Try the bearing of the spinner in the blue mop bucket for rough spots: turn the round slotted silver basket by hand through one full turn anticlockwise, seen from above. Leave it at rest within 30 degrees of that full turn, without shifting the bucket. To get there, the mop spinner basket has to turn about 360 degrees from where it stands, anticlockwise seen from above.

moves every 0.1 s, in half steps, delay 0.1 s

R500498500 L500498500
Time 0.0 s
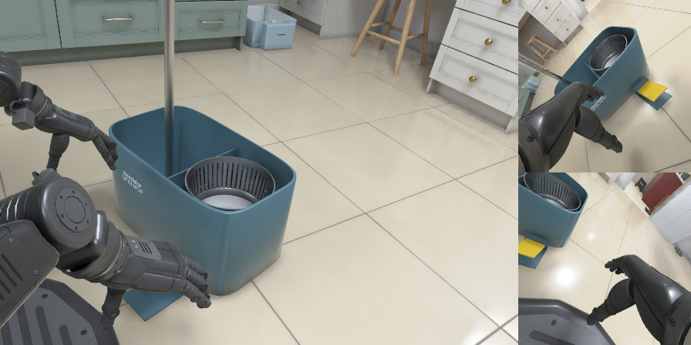C534 R478619341500600500584500554096t515488623i521606624m504606625r487607622l472604602e450554250 L427626421500600500416500446096t515512623i521394624m504394625r487393622l472396602e350531380

L513498504
L532496512502498501500
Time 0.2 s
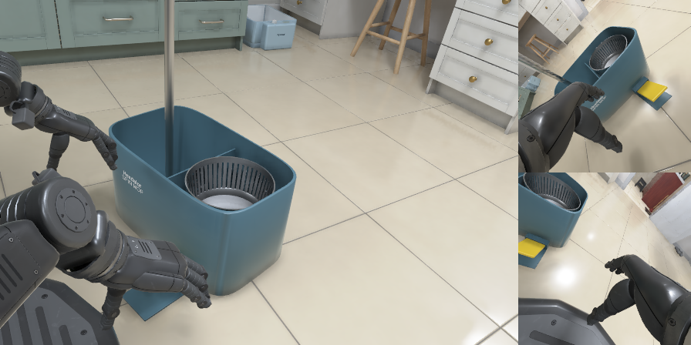C534 R478619341500600500584500554096t515488623i521606624m504606625r487607622l472604602e450554250 L427626421500600500416500446096t515512623i521394624m504394625r487393622l472396602e350531380

L560494521502494501500
L585490531503492503500
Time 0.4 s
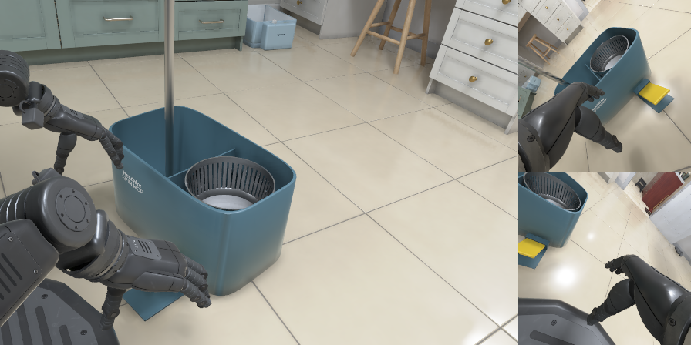C534 R478619341500600500584500554096t515488623i521606624m504606625r487607622l472604602e450554250 L431626423500600500416500445096t515512623i521394624m504394625r487393622l472396602e352533381

L598488535503492503500
L604486537504490501500
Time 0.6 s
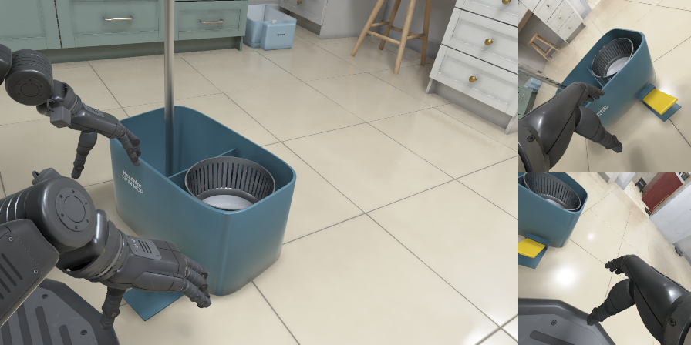C534 R478619341500600500584500554096t515488623i521606624m504606625r487607622l472604602e450554250 L440625426499600501418500443096t515512623i521394624m504394625r487393622l472396602e357538380

L600488536504490501500
L600488536504492501500
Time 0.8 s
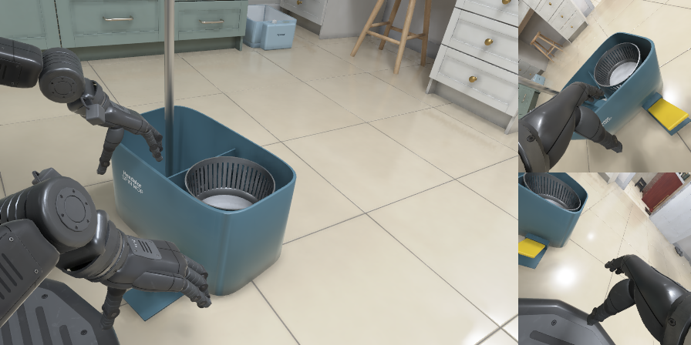C534 R478619341500600500584500554096t515488623i521606624m504606625r487607622l472604602e450554250 L451624430498600502420500440096t515512623i521394624m504394625r487393622l472396602e366544381

L602490537504492501500
L602492537506490502500
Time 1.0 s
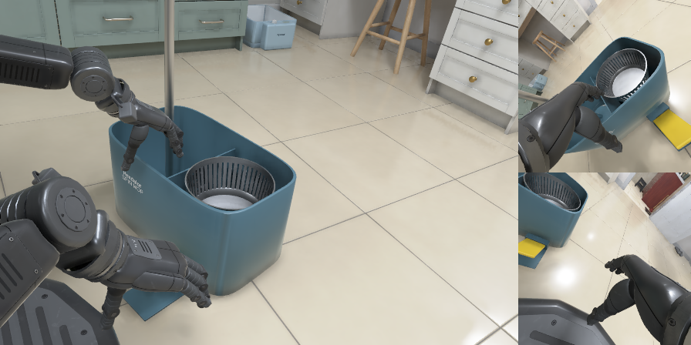C534 R478619341500600500584500554096t515488623i521606624m504606625r487607622l472604602e450554250 L461623434498600503422500438096t515512623i521394624m504394625r487393622l472396602e375550382

L602496537506490502500
L600500536503492503500
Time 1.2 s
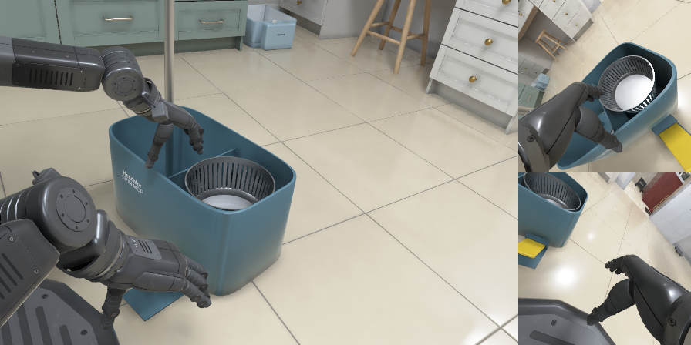C534 R478619341500600500584500554096t515488623i521606624m504606625r487607622l472604602e450554250 L472622438497600505424501435096t515512623i521394624m504394625r487393622l472396602e386554383

L600506536504492501500
L600514536504490501500
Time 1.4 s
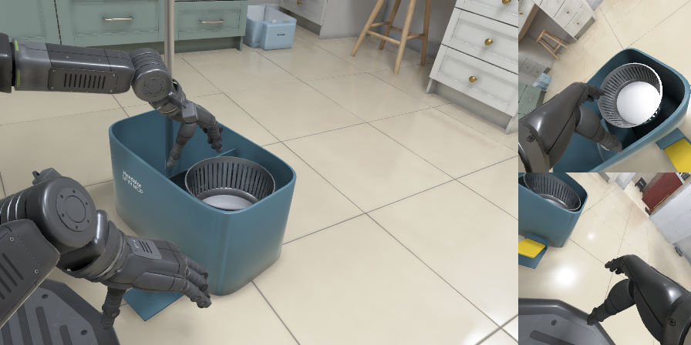C534 R478619341500600500584500554096t515488623i521606624m504606625r487607622l472604602e450554250 L482623442495600505426500433096t515512623i521394624m504394625r487393622l472396602e397556385

L585520529504492501500e600496522
L565518521504494501500e572490529
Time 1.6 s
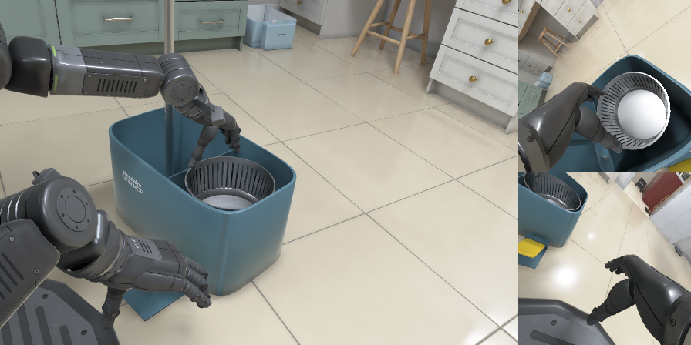C534 R478619341500600500584500554096t515488623i521606624m504606625r487607622l472604602e450554250 L492625446495600506429501430096t515512623i521394624m504394625r487393622l472396602e409557387

L534512511e537490522
hold
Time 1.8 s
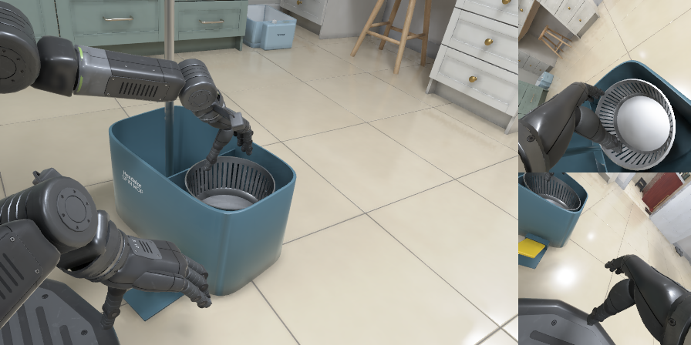C534 R478619341500600500584500554096t515488623i521606624m504606625r487607622l472604602e450554250 L498627448494600507430501429096t515512623i521394624m504394625r487393622l472396602e417556390

hold
hold
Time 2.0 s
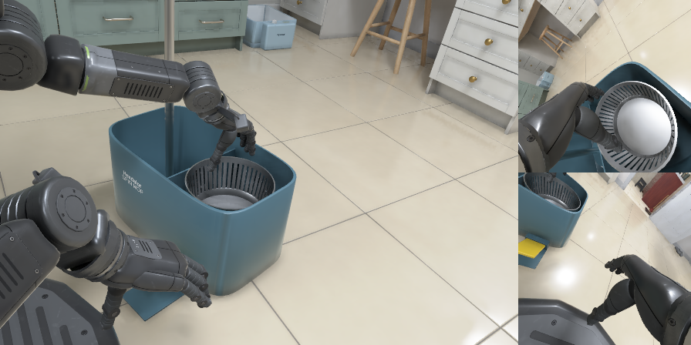C534 R478619341500600500584500554096t515488623i521606624m504606625r487607622l472604602e450554250 L499628448494600507430501429096t515512623i521394624m504394625r487393622l472396602e419555391

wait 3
L500496500
hold
hold
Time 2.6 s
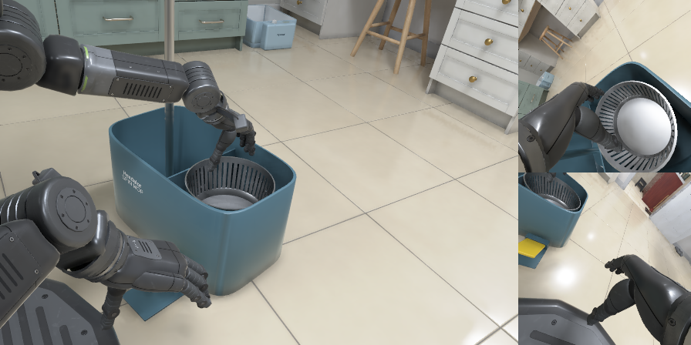C534 R478619341500600500584500554096t515488623i521606624m504606625r487607622l472604602e450554250 L499628448494600508430501429096t515512623i521394624m504394625r487393622l472396602e419555391

L498496499
Lt507496501i500497499m500499500
Lt537474501i501491496m500491499r500496499
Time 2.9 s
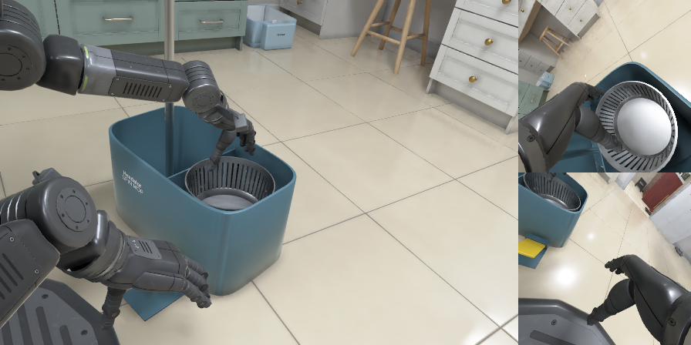C534 R478619341500600500584500554096t515488623i521606624m504606625r487607622l472604602e450554250 L499627448494600508430501429096t515512623i521394624m504394625r487393622l472396602e419555391

Lt557443487i503475486m500478495r499487495l497496497
Lt548419466i505470479m500462483r497472485l494491493
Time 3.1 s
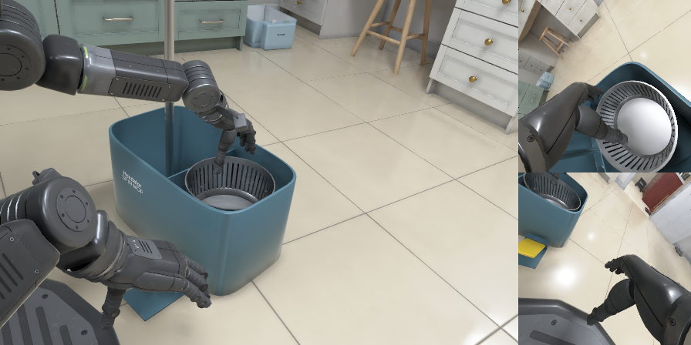C534 R478619341500600500584500554096t515488623i521606624m504606625r487607622l472604602e450554250 L499627448494600508430501429094t541497625i522389622m504387625r487390621l472395602e419555391

Lt508414454i504473478m500466480r496470480l490484486
Lt485441465i503485485m500479484r496480485l491484485
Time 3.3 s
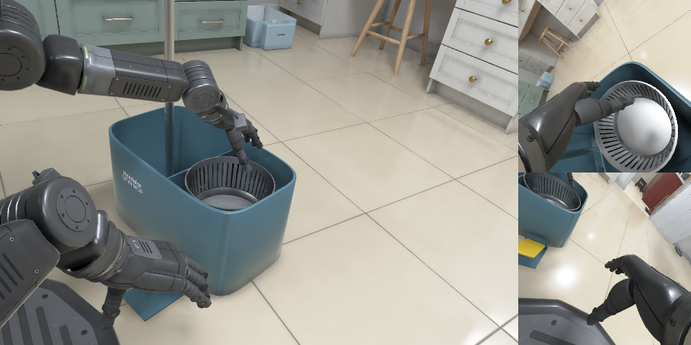C534 R478619341500600500584500554096t515488623i521606624m504606625r487607622l472604602e450554250 L498627448494600508430501429062t579442602i525368609m504361614r485371611l468391599e419555391

Li501495495r498491492l495493493
Lt488492497i501497497m501500499l498498497
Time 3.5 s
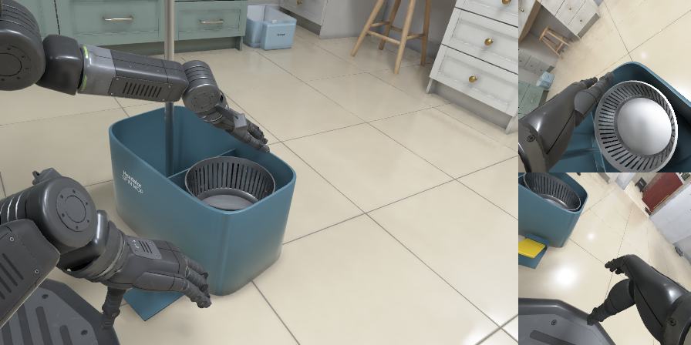C534 R478619341500600500584500554096t515488623i521606624m504606625r487607622l472604602e450554250 L498627448494600508430501429033t566403577i526360602m504349604r483358601l462380590e419555391

Lt494502506i501507506m500524516r501512510l499502501
Lt492511513i502518514m501580518r503561521l502526513
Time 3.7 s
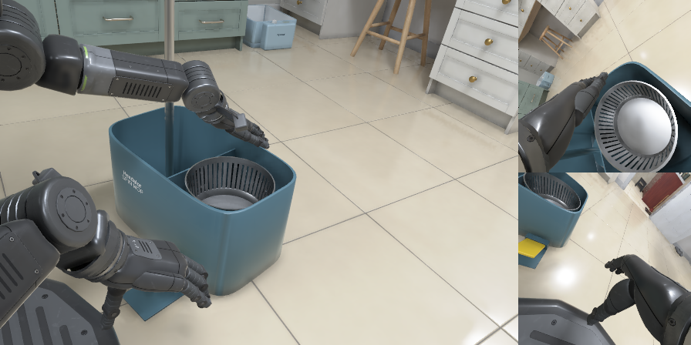C534 R478619341500600500584500554096t515488623i521606624m504606625r487607622l472604602e450554250 L498627448494600508430501429029t559399577i527360601m504350605r483357600l462382591e419555391

Lt485517515i502524517m501605478r506598492l511566504
Lt479517511i502516510m501577442r506584449l516576470
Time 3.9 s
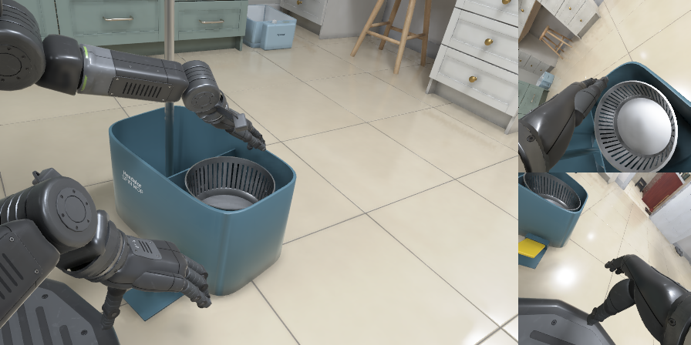C534 R478619341500600500584500554096t515488623i521606624m504606625r487607622l472604602e450554250 L498627448494600508430501429001t553406587i528373612m505408625r485400621l463400603e419555391

Lt483512507i501511505r503539440l511547450
L500496500t491506502i500508503l507513465
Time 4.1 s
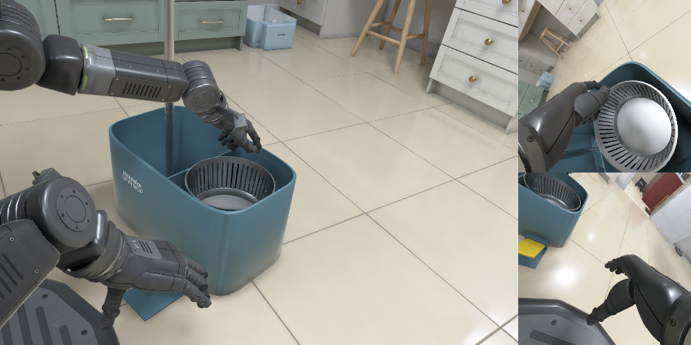C534 R478619341500600500584500554096t515488623i521606624m504606625r487607622l472604602e450554250 L498627448494600508430501429000t538417594i529384619m505460577r489463579l474461581e419555391

Lm500500494
Lt500502500m500499497l501499495
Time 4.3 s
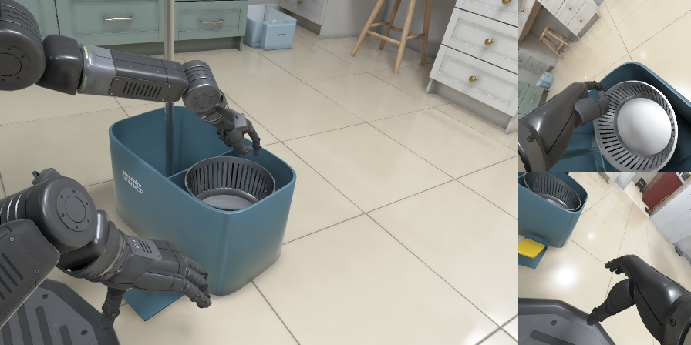C534 R478619341500600500584500554096t515488623i521606624m504606625r487607622l472604602e450554250 L498627448494600508430501429000t533420595i529389620m505460566r490462560l478464559e419555391

L501504503494500504500t500502499l500498497
L504514506486500512500l500499497
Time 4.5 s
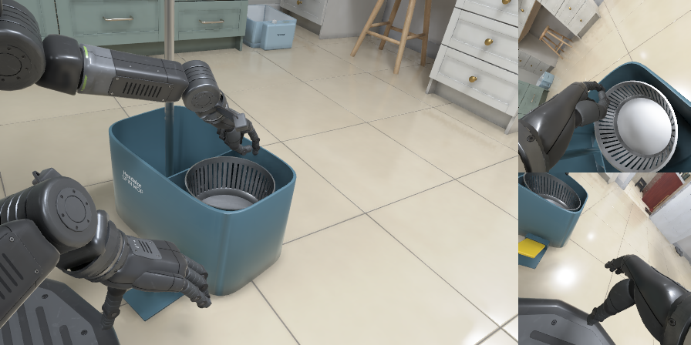C534 R478619341500600500584500554096t515488623i521606624m504606625r487607622l472604602e450554250 L498628448494600507430501429000t533421595i529390621m505460564r490462559l478463556e419555391

L508530509484500512500
L510548509
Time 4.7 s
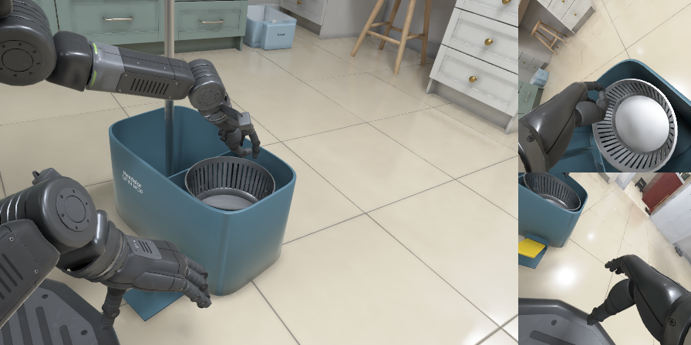C534 R478619341500600500584500554096t515488623i521606624m504606625r487607622l472604602e450554250 L499630449489599501430493429000t533422594i529390621m505459564r490462559l478462555e422554393

L510554509
L513546511
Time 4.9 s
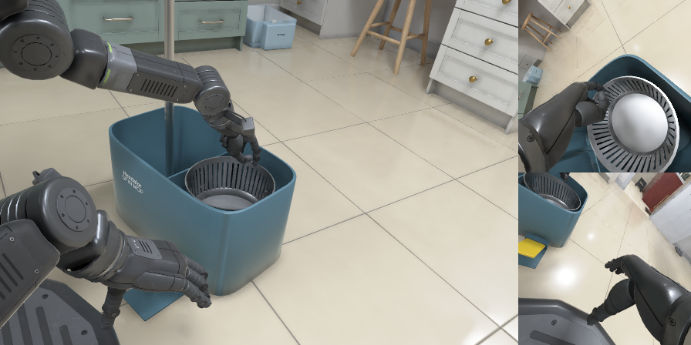C534 R478619341500600500584500554096t515488623i521606624m504606625r487607622l472604602e450554250 L500636450488599499430490429000t533422594i529390621m505459564r490462559l478463555e427552396

L513528512
L513510511
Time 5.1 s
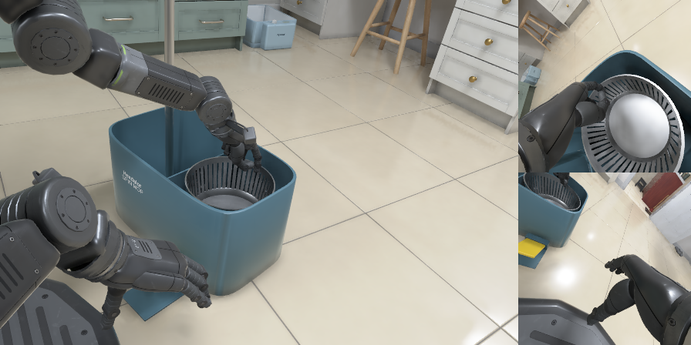C534 R478619341500600500584500554096t515488623i521606624m504606625r487607622l472604602e450554250 L501640451488599499430490429000t533422594i529390621m505459564r490462559l478463555e432550397

L508500507
L503496503
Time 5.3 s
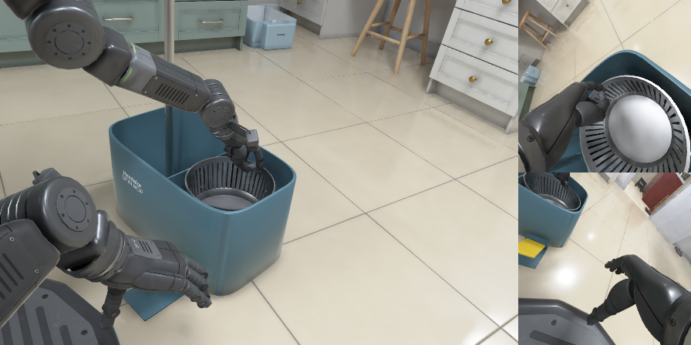C534 R478619341500600500584500554096t515488623i521606624m504606625r487607622l472604602e450554250 L503641452488599499430491429000t533422594i529391621m505459564r490462559l478463555e437548399

hold
hold
Li500499500
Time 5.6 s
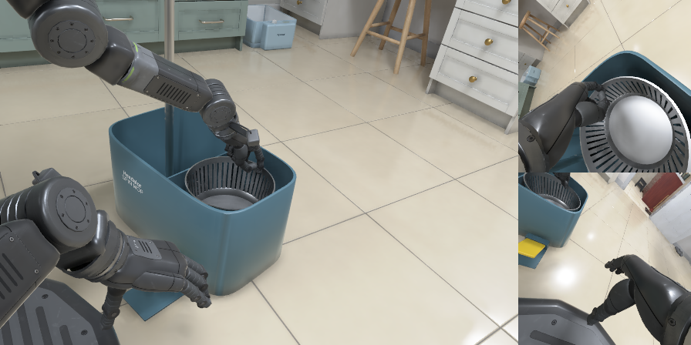C534 R478619341500600500584500554096t515488623i521606624m504606625r487607622l472604602e450554250 L503641453488599499430491429000t533422594i529391621m505459564r490462559l478463555e437548399

L494496506505498504500
L487496515508498509500
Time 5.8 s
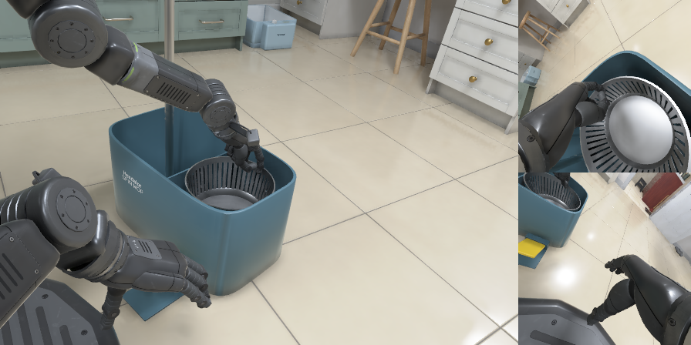C534 R478619341500600500584500554096t515488623i521606624m504606625r487607622l472604602e450554250 L503641453488599499430491429000t533422594i529391622m505459564r490462559l478463555e437548399

L479494520512496516500i500498500
L469492524512494521500
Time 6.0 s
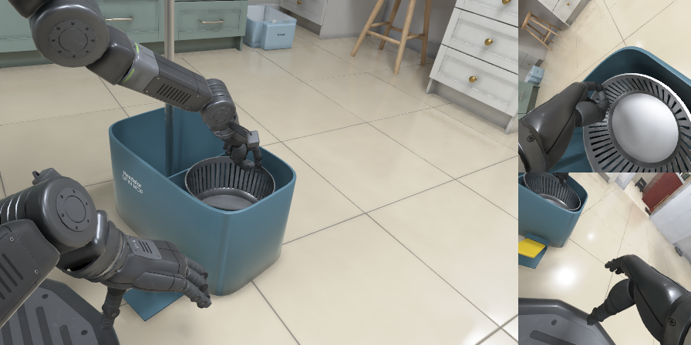C534 R478619341500600500584500554096t515488623i521606624m504606625r487607622l472604602e450554250 L501641455484599502431490428000t533422594i529391622m505459564r490462559l478463555e438547399

L458490520512492527500
L451486516511492531500
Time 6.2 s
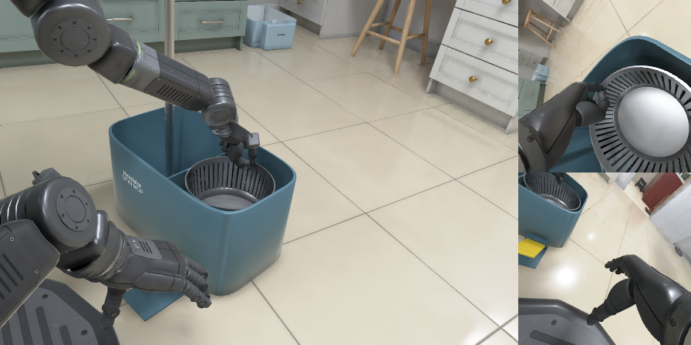C534 R478619341500600500584500554096t515488623i521606624m504606625r487607622l472604602e450554250 L497641457476597506434488426000t533422594i529392623m505459564r490462559l478463555e438547399

L445484508508492534500
L444484503501492536500
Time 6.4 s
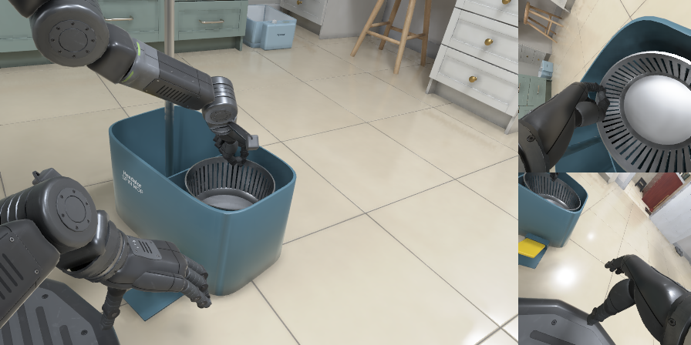C534 R478619341500600500584500554096t515488623i521606624m504606625r487607622l472604602e450554250 L491639459465593509438483424000t533422594i529392623m505459564r490462559l478463555e438547399

L446484493495490536500i499497498
L447482487491490535500
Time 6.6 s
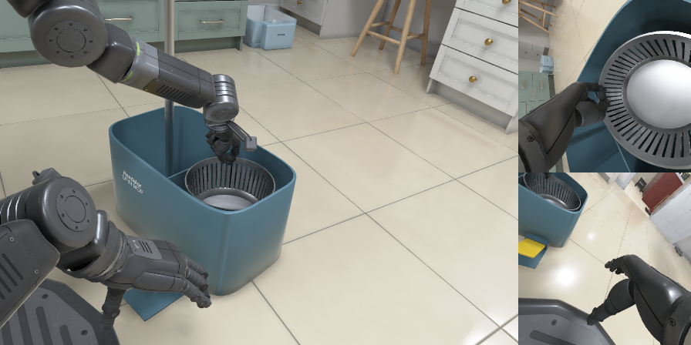C534 R478619341500600500584500554096t515488623i521606624m504606625r487607622l472604602e450554250 L485638459453588507442475422000t533422594i530392623m505459564r490462559l478463555e437547399

L450482478485492533500i498496498
L452482472481492532500i498496498
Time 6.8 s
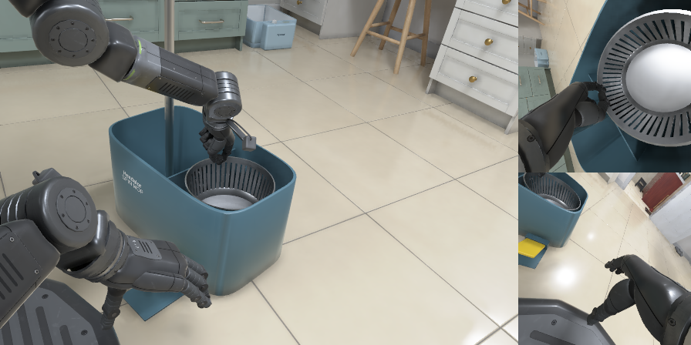C534 R478619341500600500584500554096t515488623i521606624m504606625r487607622l472604602e450554250 L480636457443582502448466421000t533422594i530391622m505459564r490462559l478463555e438547399

L459484464476490528500i497496499
L463484459473490525500
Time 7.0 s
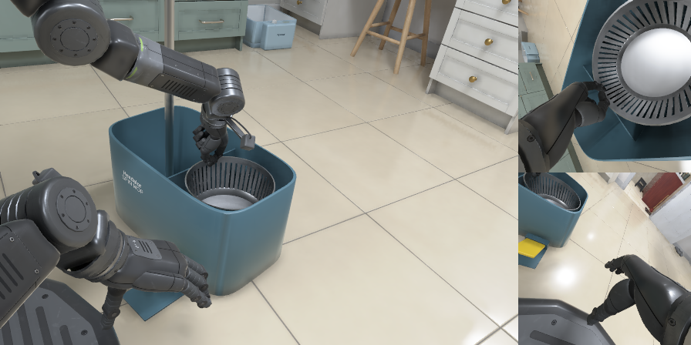C534 R478619341500600500584500554096t515488623i521606624m504606625r487607622l472604602e450554250 L475634453435576495454455423000t533422594i530389620m505459564r490462559l478463555e438547400

L470486455469490519500i497499500
L478486451466492514500i497501500
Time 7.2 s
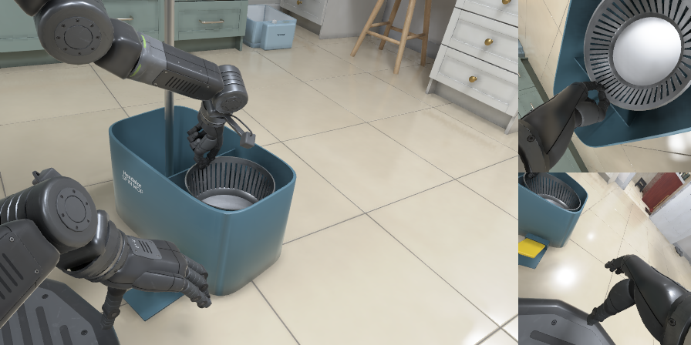C534 R478619341500600500584500554096t515488623i521606624m504606625r487607622l472604602e450554250 L472633449429569486460445427000t533422594i529387620m505459564r490462559l478463555e439547400

L485486449463492509500i498502501
L492488447463492505500i498503501
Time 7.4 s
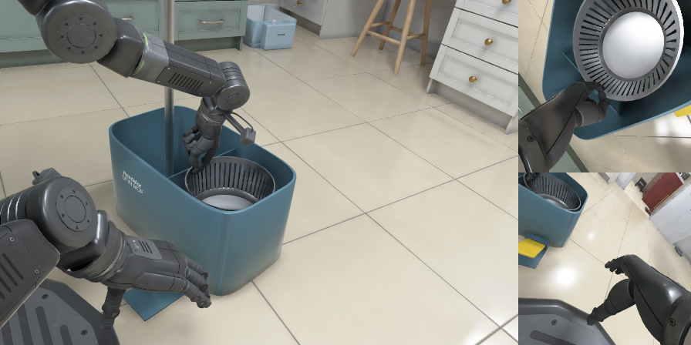C534 R478619341500600500584500554096t515488623i521606624m504606625r487607622l472604602e450554250 L470632443427564476465435433000t533422594i528387620m505459564r490462559l478463555e440546400

L502490448464492501500i499503501
L508494448466492495500i499504501
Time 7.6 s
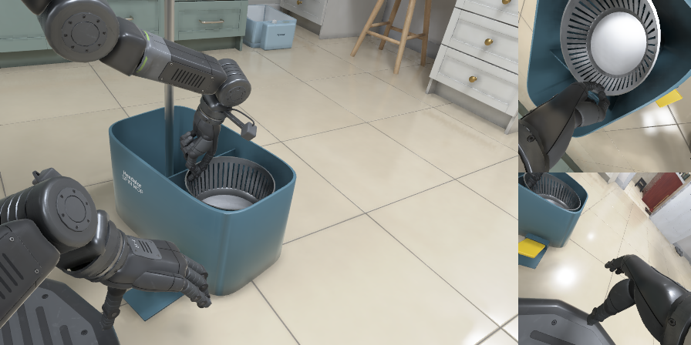C534 R478619341500600500584500554096t515488623i521606624m504606625r487607622l472604602e450554250 L470631438428560465467426441000t533422594i528387620m505459564r490462559l478463555e441546400

L516494450468492490500i500504502
L521496454469492484500
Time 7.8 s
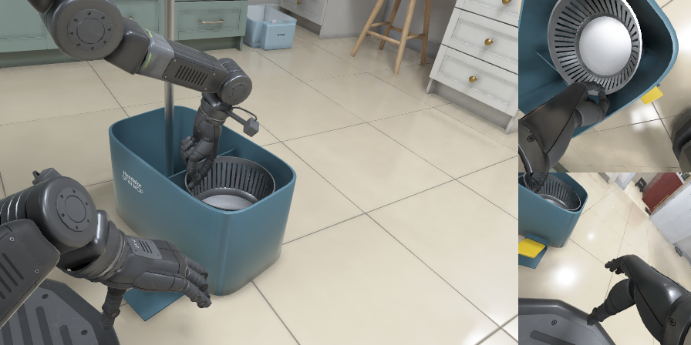C534 R478619341500600500584500554096t515488623i521606624m504606625r487607622l472604602e450554250 L471630432430557457467420450000t533422594i527389620m505459564r490462559l478463555e442545400

L526498458473492479500
L531502462474492475500i500504501
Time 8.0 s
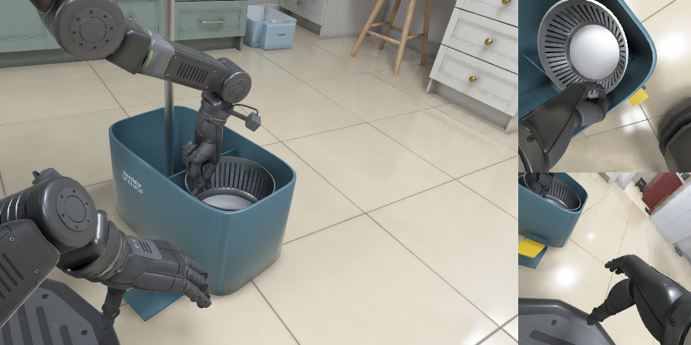C534 R478619341500600500584500554096t515488623i521606624m504606625r487607622l472604602e450554250 L474630428435556449463418457000t533422594i528389621m505459564r490462559l478463555e442545400

L538504468479494472500
L543506472484494470500
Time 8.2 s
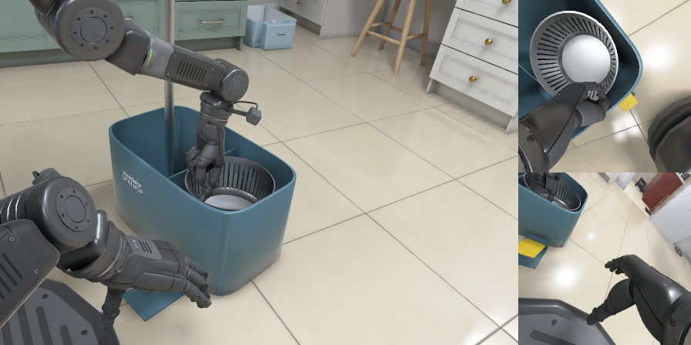C534 R478619341500600500584500554096t515488623i521606624m504606625r487607622l472604602e450554250 L478631424442557442456418463000t533422594i528389621m505459564r490462559l478463555e442545399

L547506479489492467500i501504502
L549508484495492465500
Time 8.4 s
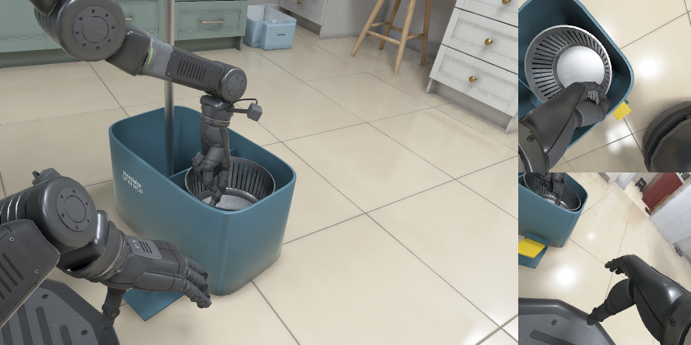C534 R478619341500600500584500554096t515488623i521606624m504606625r487607622l472604602e450554250 L482632421449560439448422466000t533422594i527390621m505459564r490462559l478463555e443546399

L551510491499494464500
L551512499505494466500i502503501
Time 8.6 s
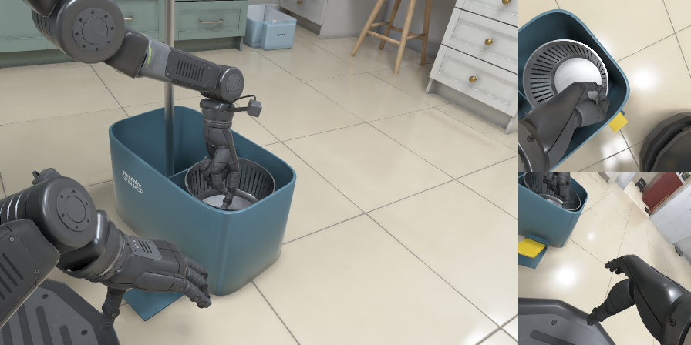C534 R478619341500600500584500554096t515488623i521606624m504606625r487607622l472604602e450554250 L488633420459565436439429465000t533422594i527390622m505459564r490462559l478463555e442546398

L551512506511494466500
L550512514515494467500i503502500
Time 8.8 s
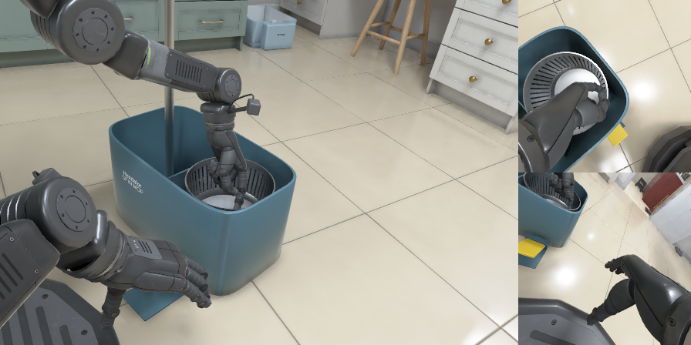C534 R478619341500600500584500554096t515488623i521606624m504606625r487607622l472604602e450554250 L494634421469571437432437462000t533422594i527391622m505459564r490462559l478463555e442546397

L546512521520494471500
L545510529524492472500i504500500
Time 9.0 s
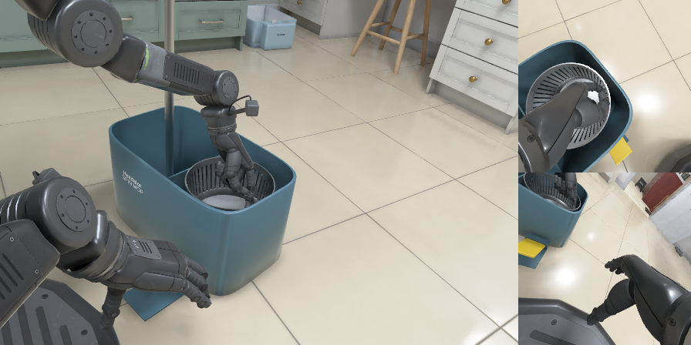C534 R478619341500600500584500554096t515488623i521606624m504606625r487607622l472604602e450554250 L499636423479578441427447457000t533422594i527393622m505459564r490462559l478463555e442547396

L539510536529492476500
L533510542531494481500i504498499
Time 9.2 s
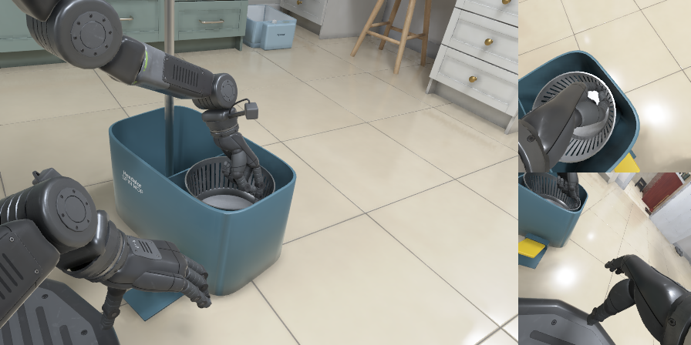C534 R478619341500600500584500554096t515488623i521606624m504606625r487607622l472604602e450554250 L503638427488584447424458451000t533422594i528393623m505459564r490462559l478463555e442548395

L525508546534494486500
L520506550535494490500i503496498
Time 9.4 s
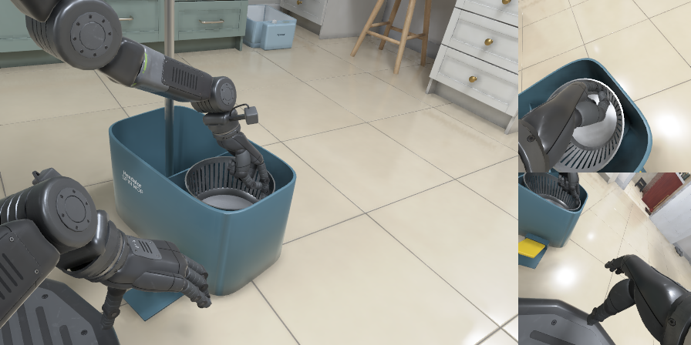C534 R478619341500600500584500554096t515488623i521606624m504606625r487607622l472604602e450554250 L506639432494590457423468445000t533422594i529394623m505459564r490462559l478463555e442548395

L510504554537494495500
L503502556538494500500
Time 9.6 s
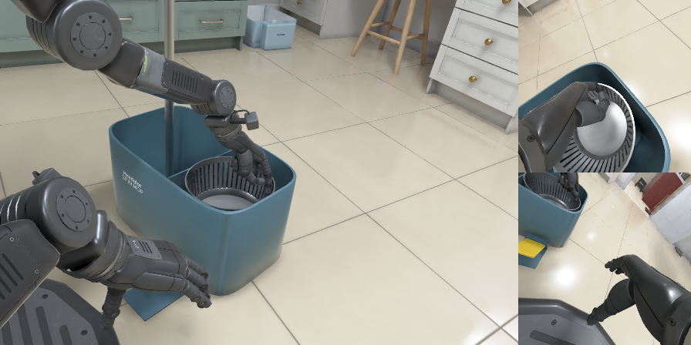C534 R478619341500600500584500554096t515488623i521606624m504606625r487607622l472604602e450554250 L508640437497595468424477440000t533422594i529394622m505459564r490462559l478463555e442548395

L495500555536492505500i502494498
L487498555534492511500
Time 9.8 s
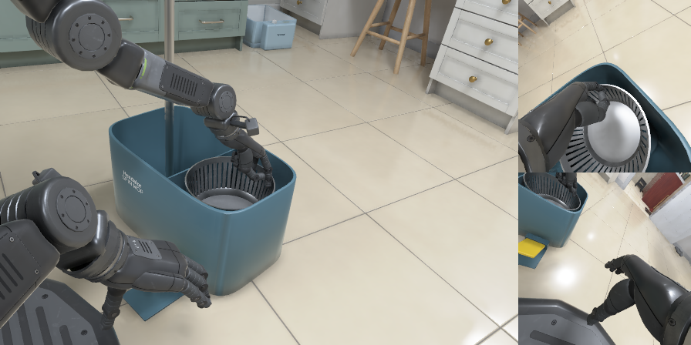C534 R478619341500600500584500554096t515488623i521606624m504606625r487607622l472604602e450554250 L507641443497598480426484435000t533422594i530394622m505459564r490462559l478463555e442548394

L478496550532492517500i501493498
L471494545531492520500i500494498
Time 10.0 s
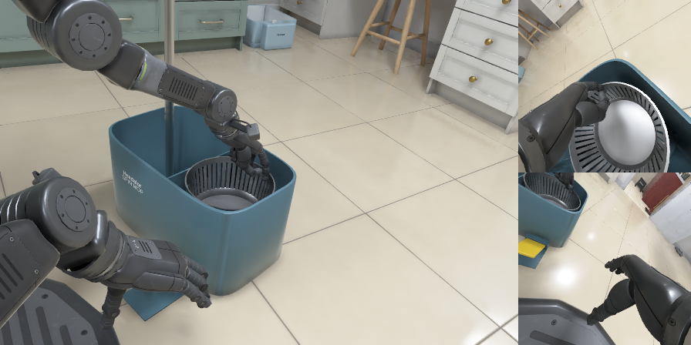C534 R478619341500600500584500554096t515488623i521606624m504606625r487607622l472604602e450554250 L505642449493599491428488431000t533422594i530393622m505459564r490462559l478463555e442548395

L467492538525494521500i500494498
L467490529519494521500i499494497
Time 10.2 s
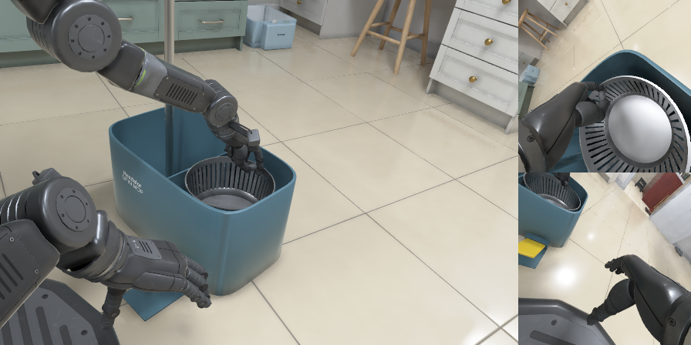C534 R478619341500600500584500554096t515488623i521606624m504606625r487607622l472604602e450554250 L502642453485599500431490428000t533422594i530392622m505459564r490462559l478463555e442548394

L474490521513494517500i499493497
L483490513508496513500
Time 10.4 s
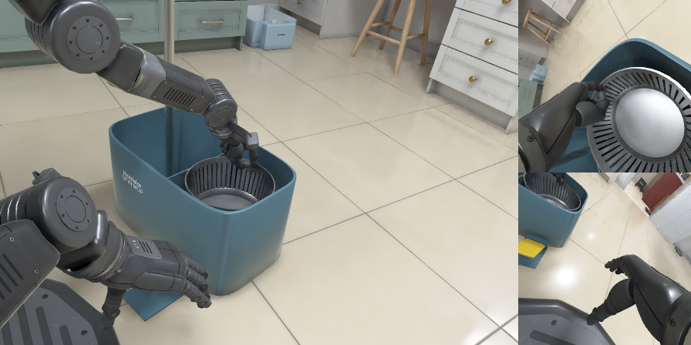C534 R478619341500600500584500554096t515488623i521606624m504606625r487607622l472604602e450554250 L498641456478598504433489426000t533422594i530392622m505459564r490462559l478463555e442548393

hold
L500492506503500503500i499493497
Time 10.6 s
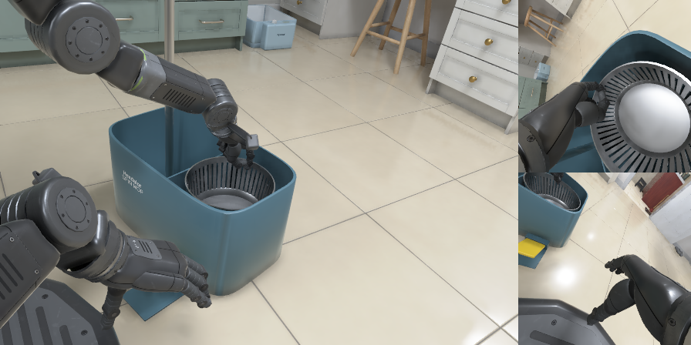C534 R478619341500600500584500554096t515488623i521606624m504606625r487607622l472604602e450554250 L496641457475597506434487426000t533422594i530391622m505459564r490462559l478463555e442548393

Li499493497
Li498492497
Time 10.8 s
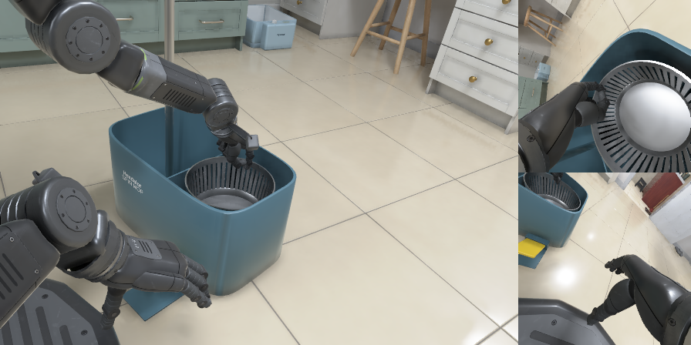C534 R478619341500600500584500554096t515488623i521606624m504606625r487607622l472604602e450554250 L496641457474596506434487426000t533422594i530392622m505459564r490462559l478463555e442548393

hold
L500492500
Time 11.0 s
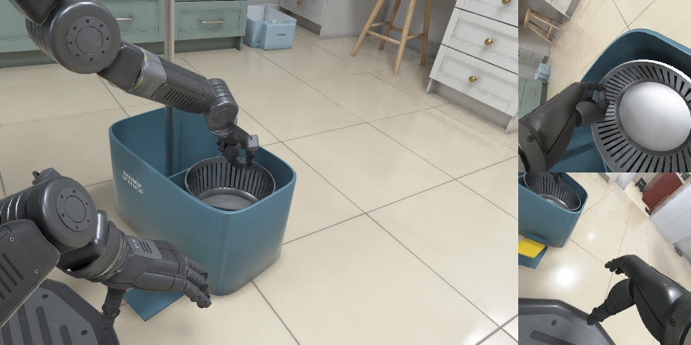C534 R478619341500600500584500554096t515488623i521606624m504606625r487607622l472604602e450554250 L496641457474596506434487426000t533422594i529391622m505459564r490462559l478463555e442548393

L496490492
L494478486
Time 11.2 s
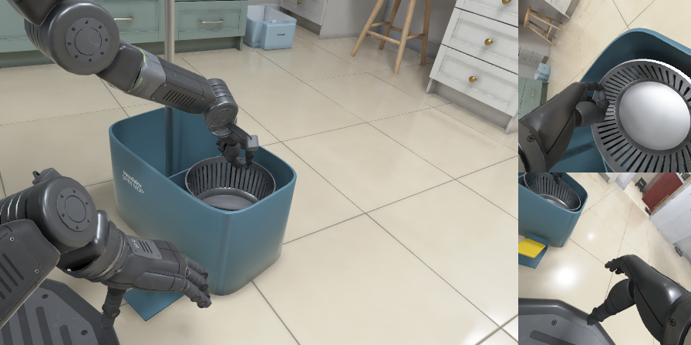C534 R478619341500600500584500554096t515488623i521606624m504606625r487607622l472604602e450554250 L496641456474596506434487426000t533422594i529389621m505459564r490462559l478463555e442549393

L491458482
L483438480i500502501e448530458
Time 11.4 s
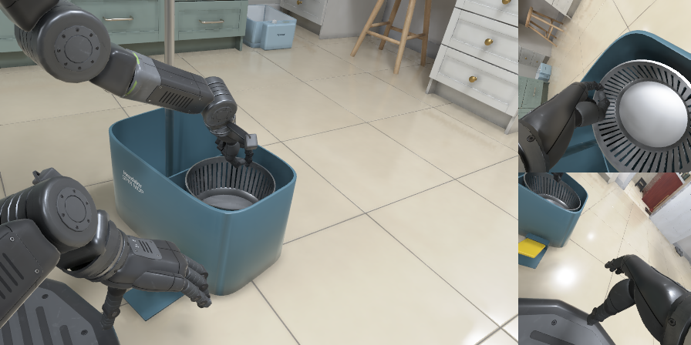C534 R478619341500600500584500554096t515488623i521606624m504606625r487607622l472604602e450554250 L495638455474596507434488426000t533422594i528384619m505459564r490462559l478463555e439551390

L478422478i501505502e428528475
L473416472i501506502e415522496
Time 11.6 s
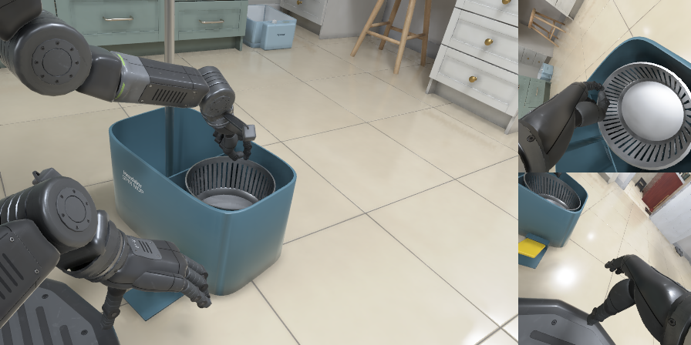C534 R478619341500600500584500554096t515488623i521606624m504606625r487607622l472604602e450554250 L493632453474596507434488425000t533422594i528385620m505459564r490462559l478463554e434554386

L468414469e407512514
L462418467500500500500e409504523
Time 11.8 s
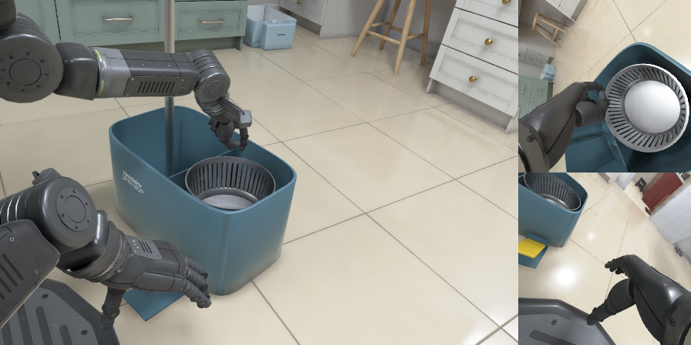C534 R478619341500600500584500554096t515488623i521606624m504606625r487607622l472604602e450554250 L490623450474596508434488425000t533422594i529389621m505459564r490462559l478463554e426556385

L457422463e420500512
L459432464
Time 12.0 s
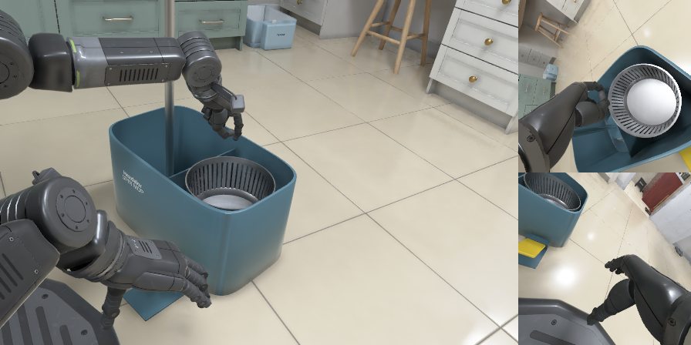C534 R478619341500600500584500554096t515488623i521606624m504606625r487607622l472604602e450554250 L486615447475596508434489425000t533422594i529390621m505459564r490462559l478463554e416557387

L464444469
L473464479
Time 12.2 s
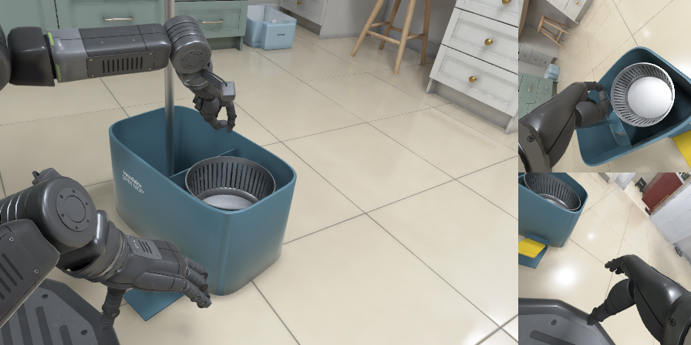C534 R478619341500600500584500554096t515488623i521606624m504606625r487607622l472604602e450554250 L482608443475596508434489426000t533422594i529390621m505459564r490462559l478463554e409557386

L487482489
hold
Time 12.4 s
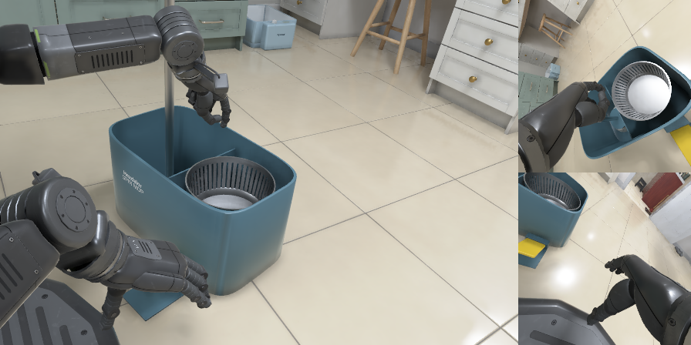C534 R478619341500600500584500554096t515488623i521606624m504606625r487607622l472604602e450554250 L480605441475596508434489425000t533422594i529390621m505459564r490462559l478463554e406557384

hold
hold
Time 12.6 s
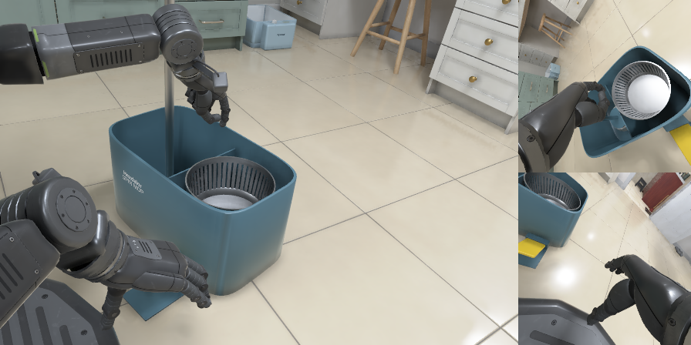C534 R478619341500600500584500554096t515488623i521606624m504606625r487607622l472604602e450554250 L480605441474596507434488425000t533422594i529390621m505459564r490462559l478463554e405557384

hold
hold
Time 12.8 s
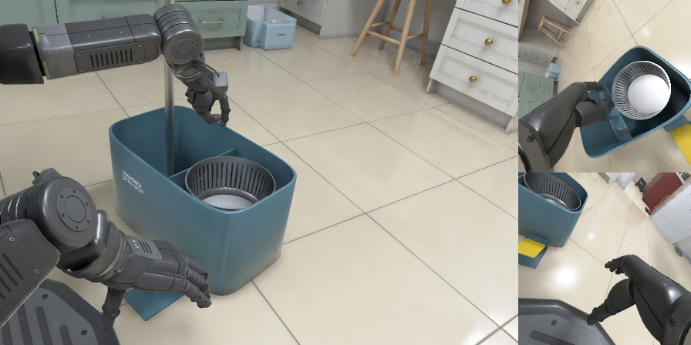C534 R478619341500600500584500554096t515488623i521606624m504606625r487607622l472604602e450554250 L480605441474596507434488425000t533422594i529390621m505459564r490462559l478463554e405557384

hold
hold
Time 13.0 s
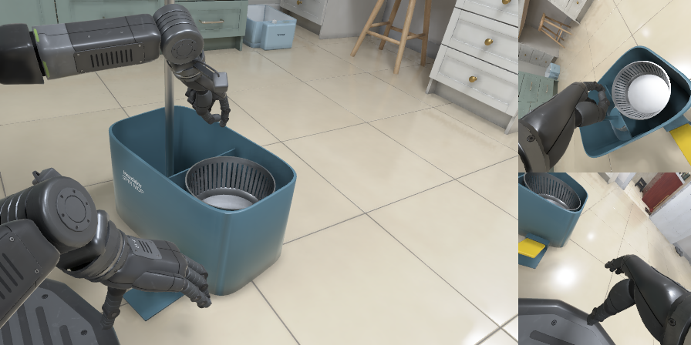C534 R478619341500600500584500554096t515488623i521606624m504606625r487607622l472604602e450554250 L480605441474596507434488425000t533422594i529390621m505459564r490462559l478463554e405557384

hold
hold
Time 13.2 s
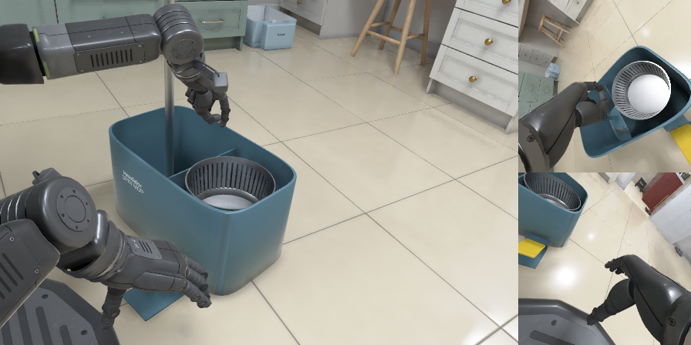C534 R478619341500600500584500554096t515488623i521606624m504606625r487607622l472604602e450554250 L480605441474596507434488425000t533422594i529390621m505459564r490462559l478463554e405557384

done
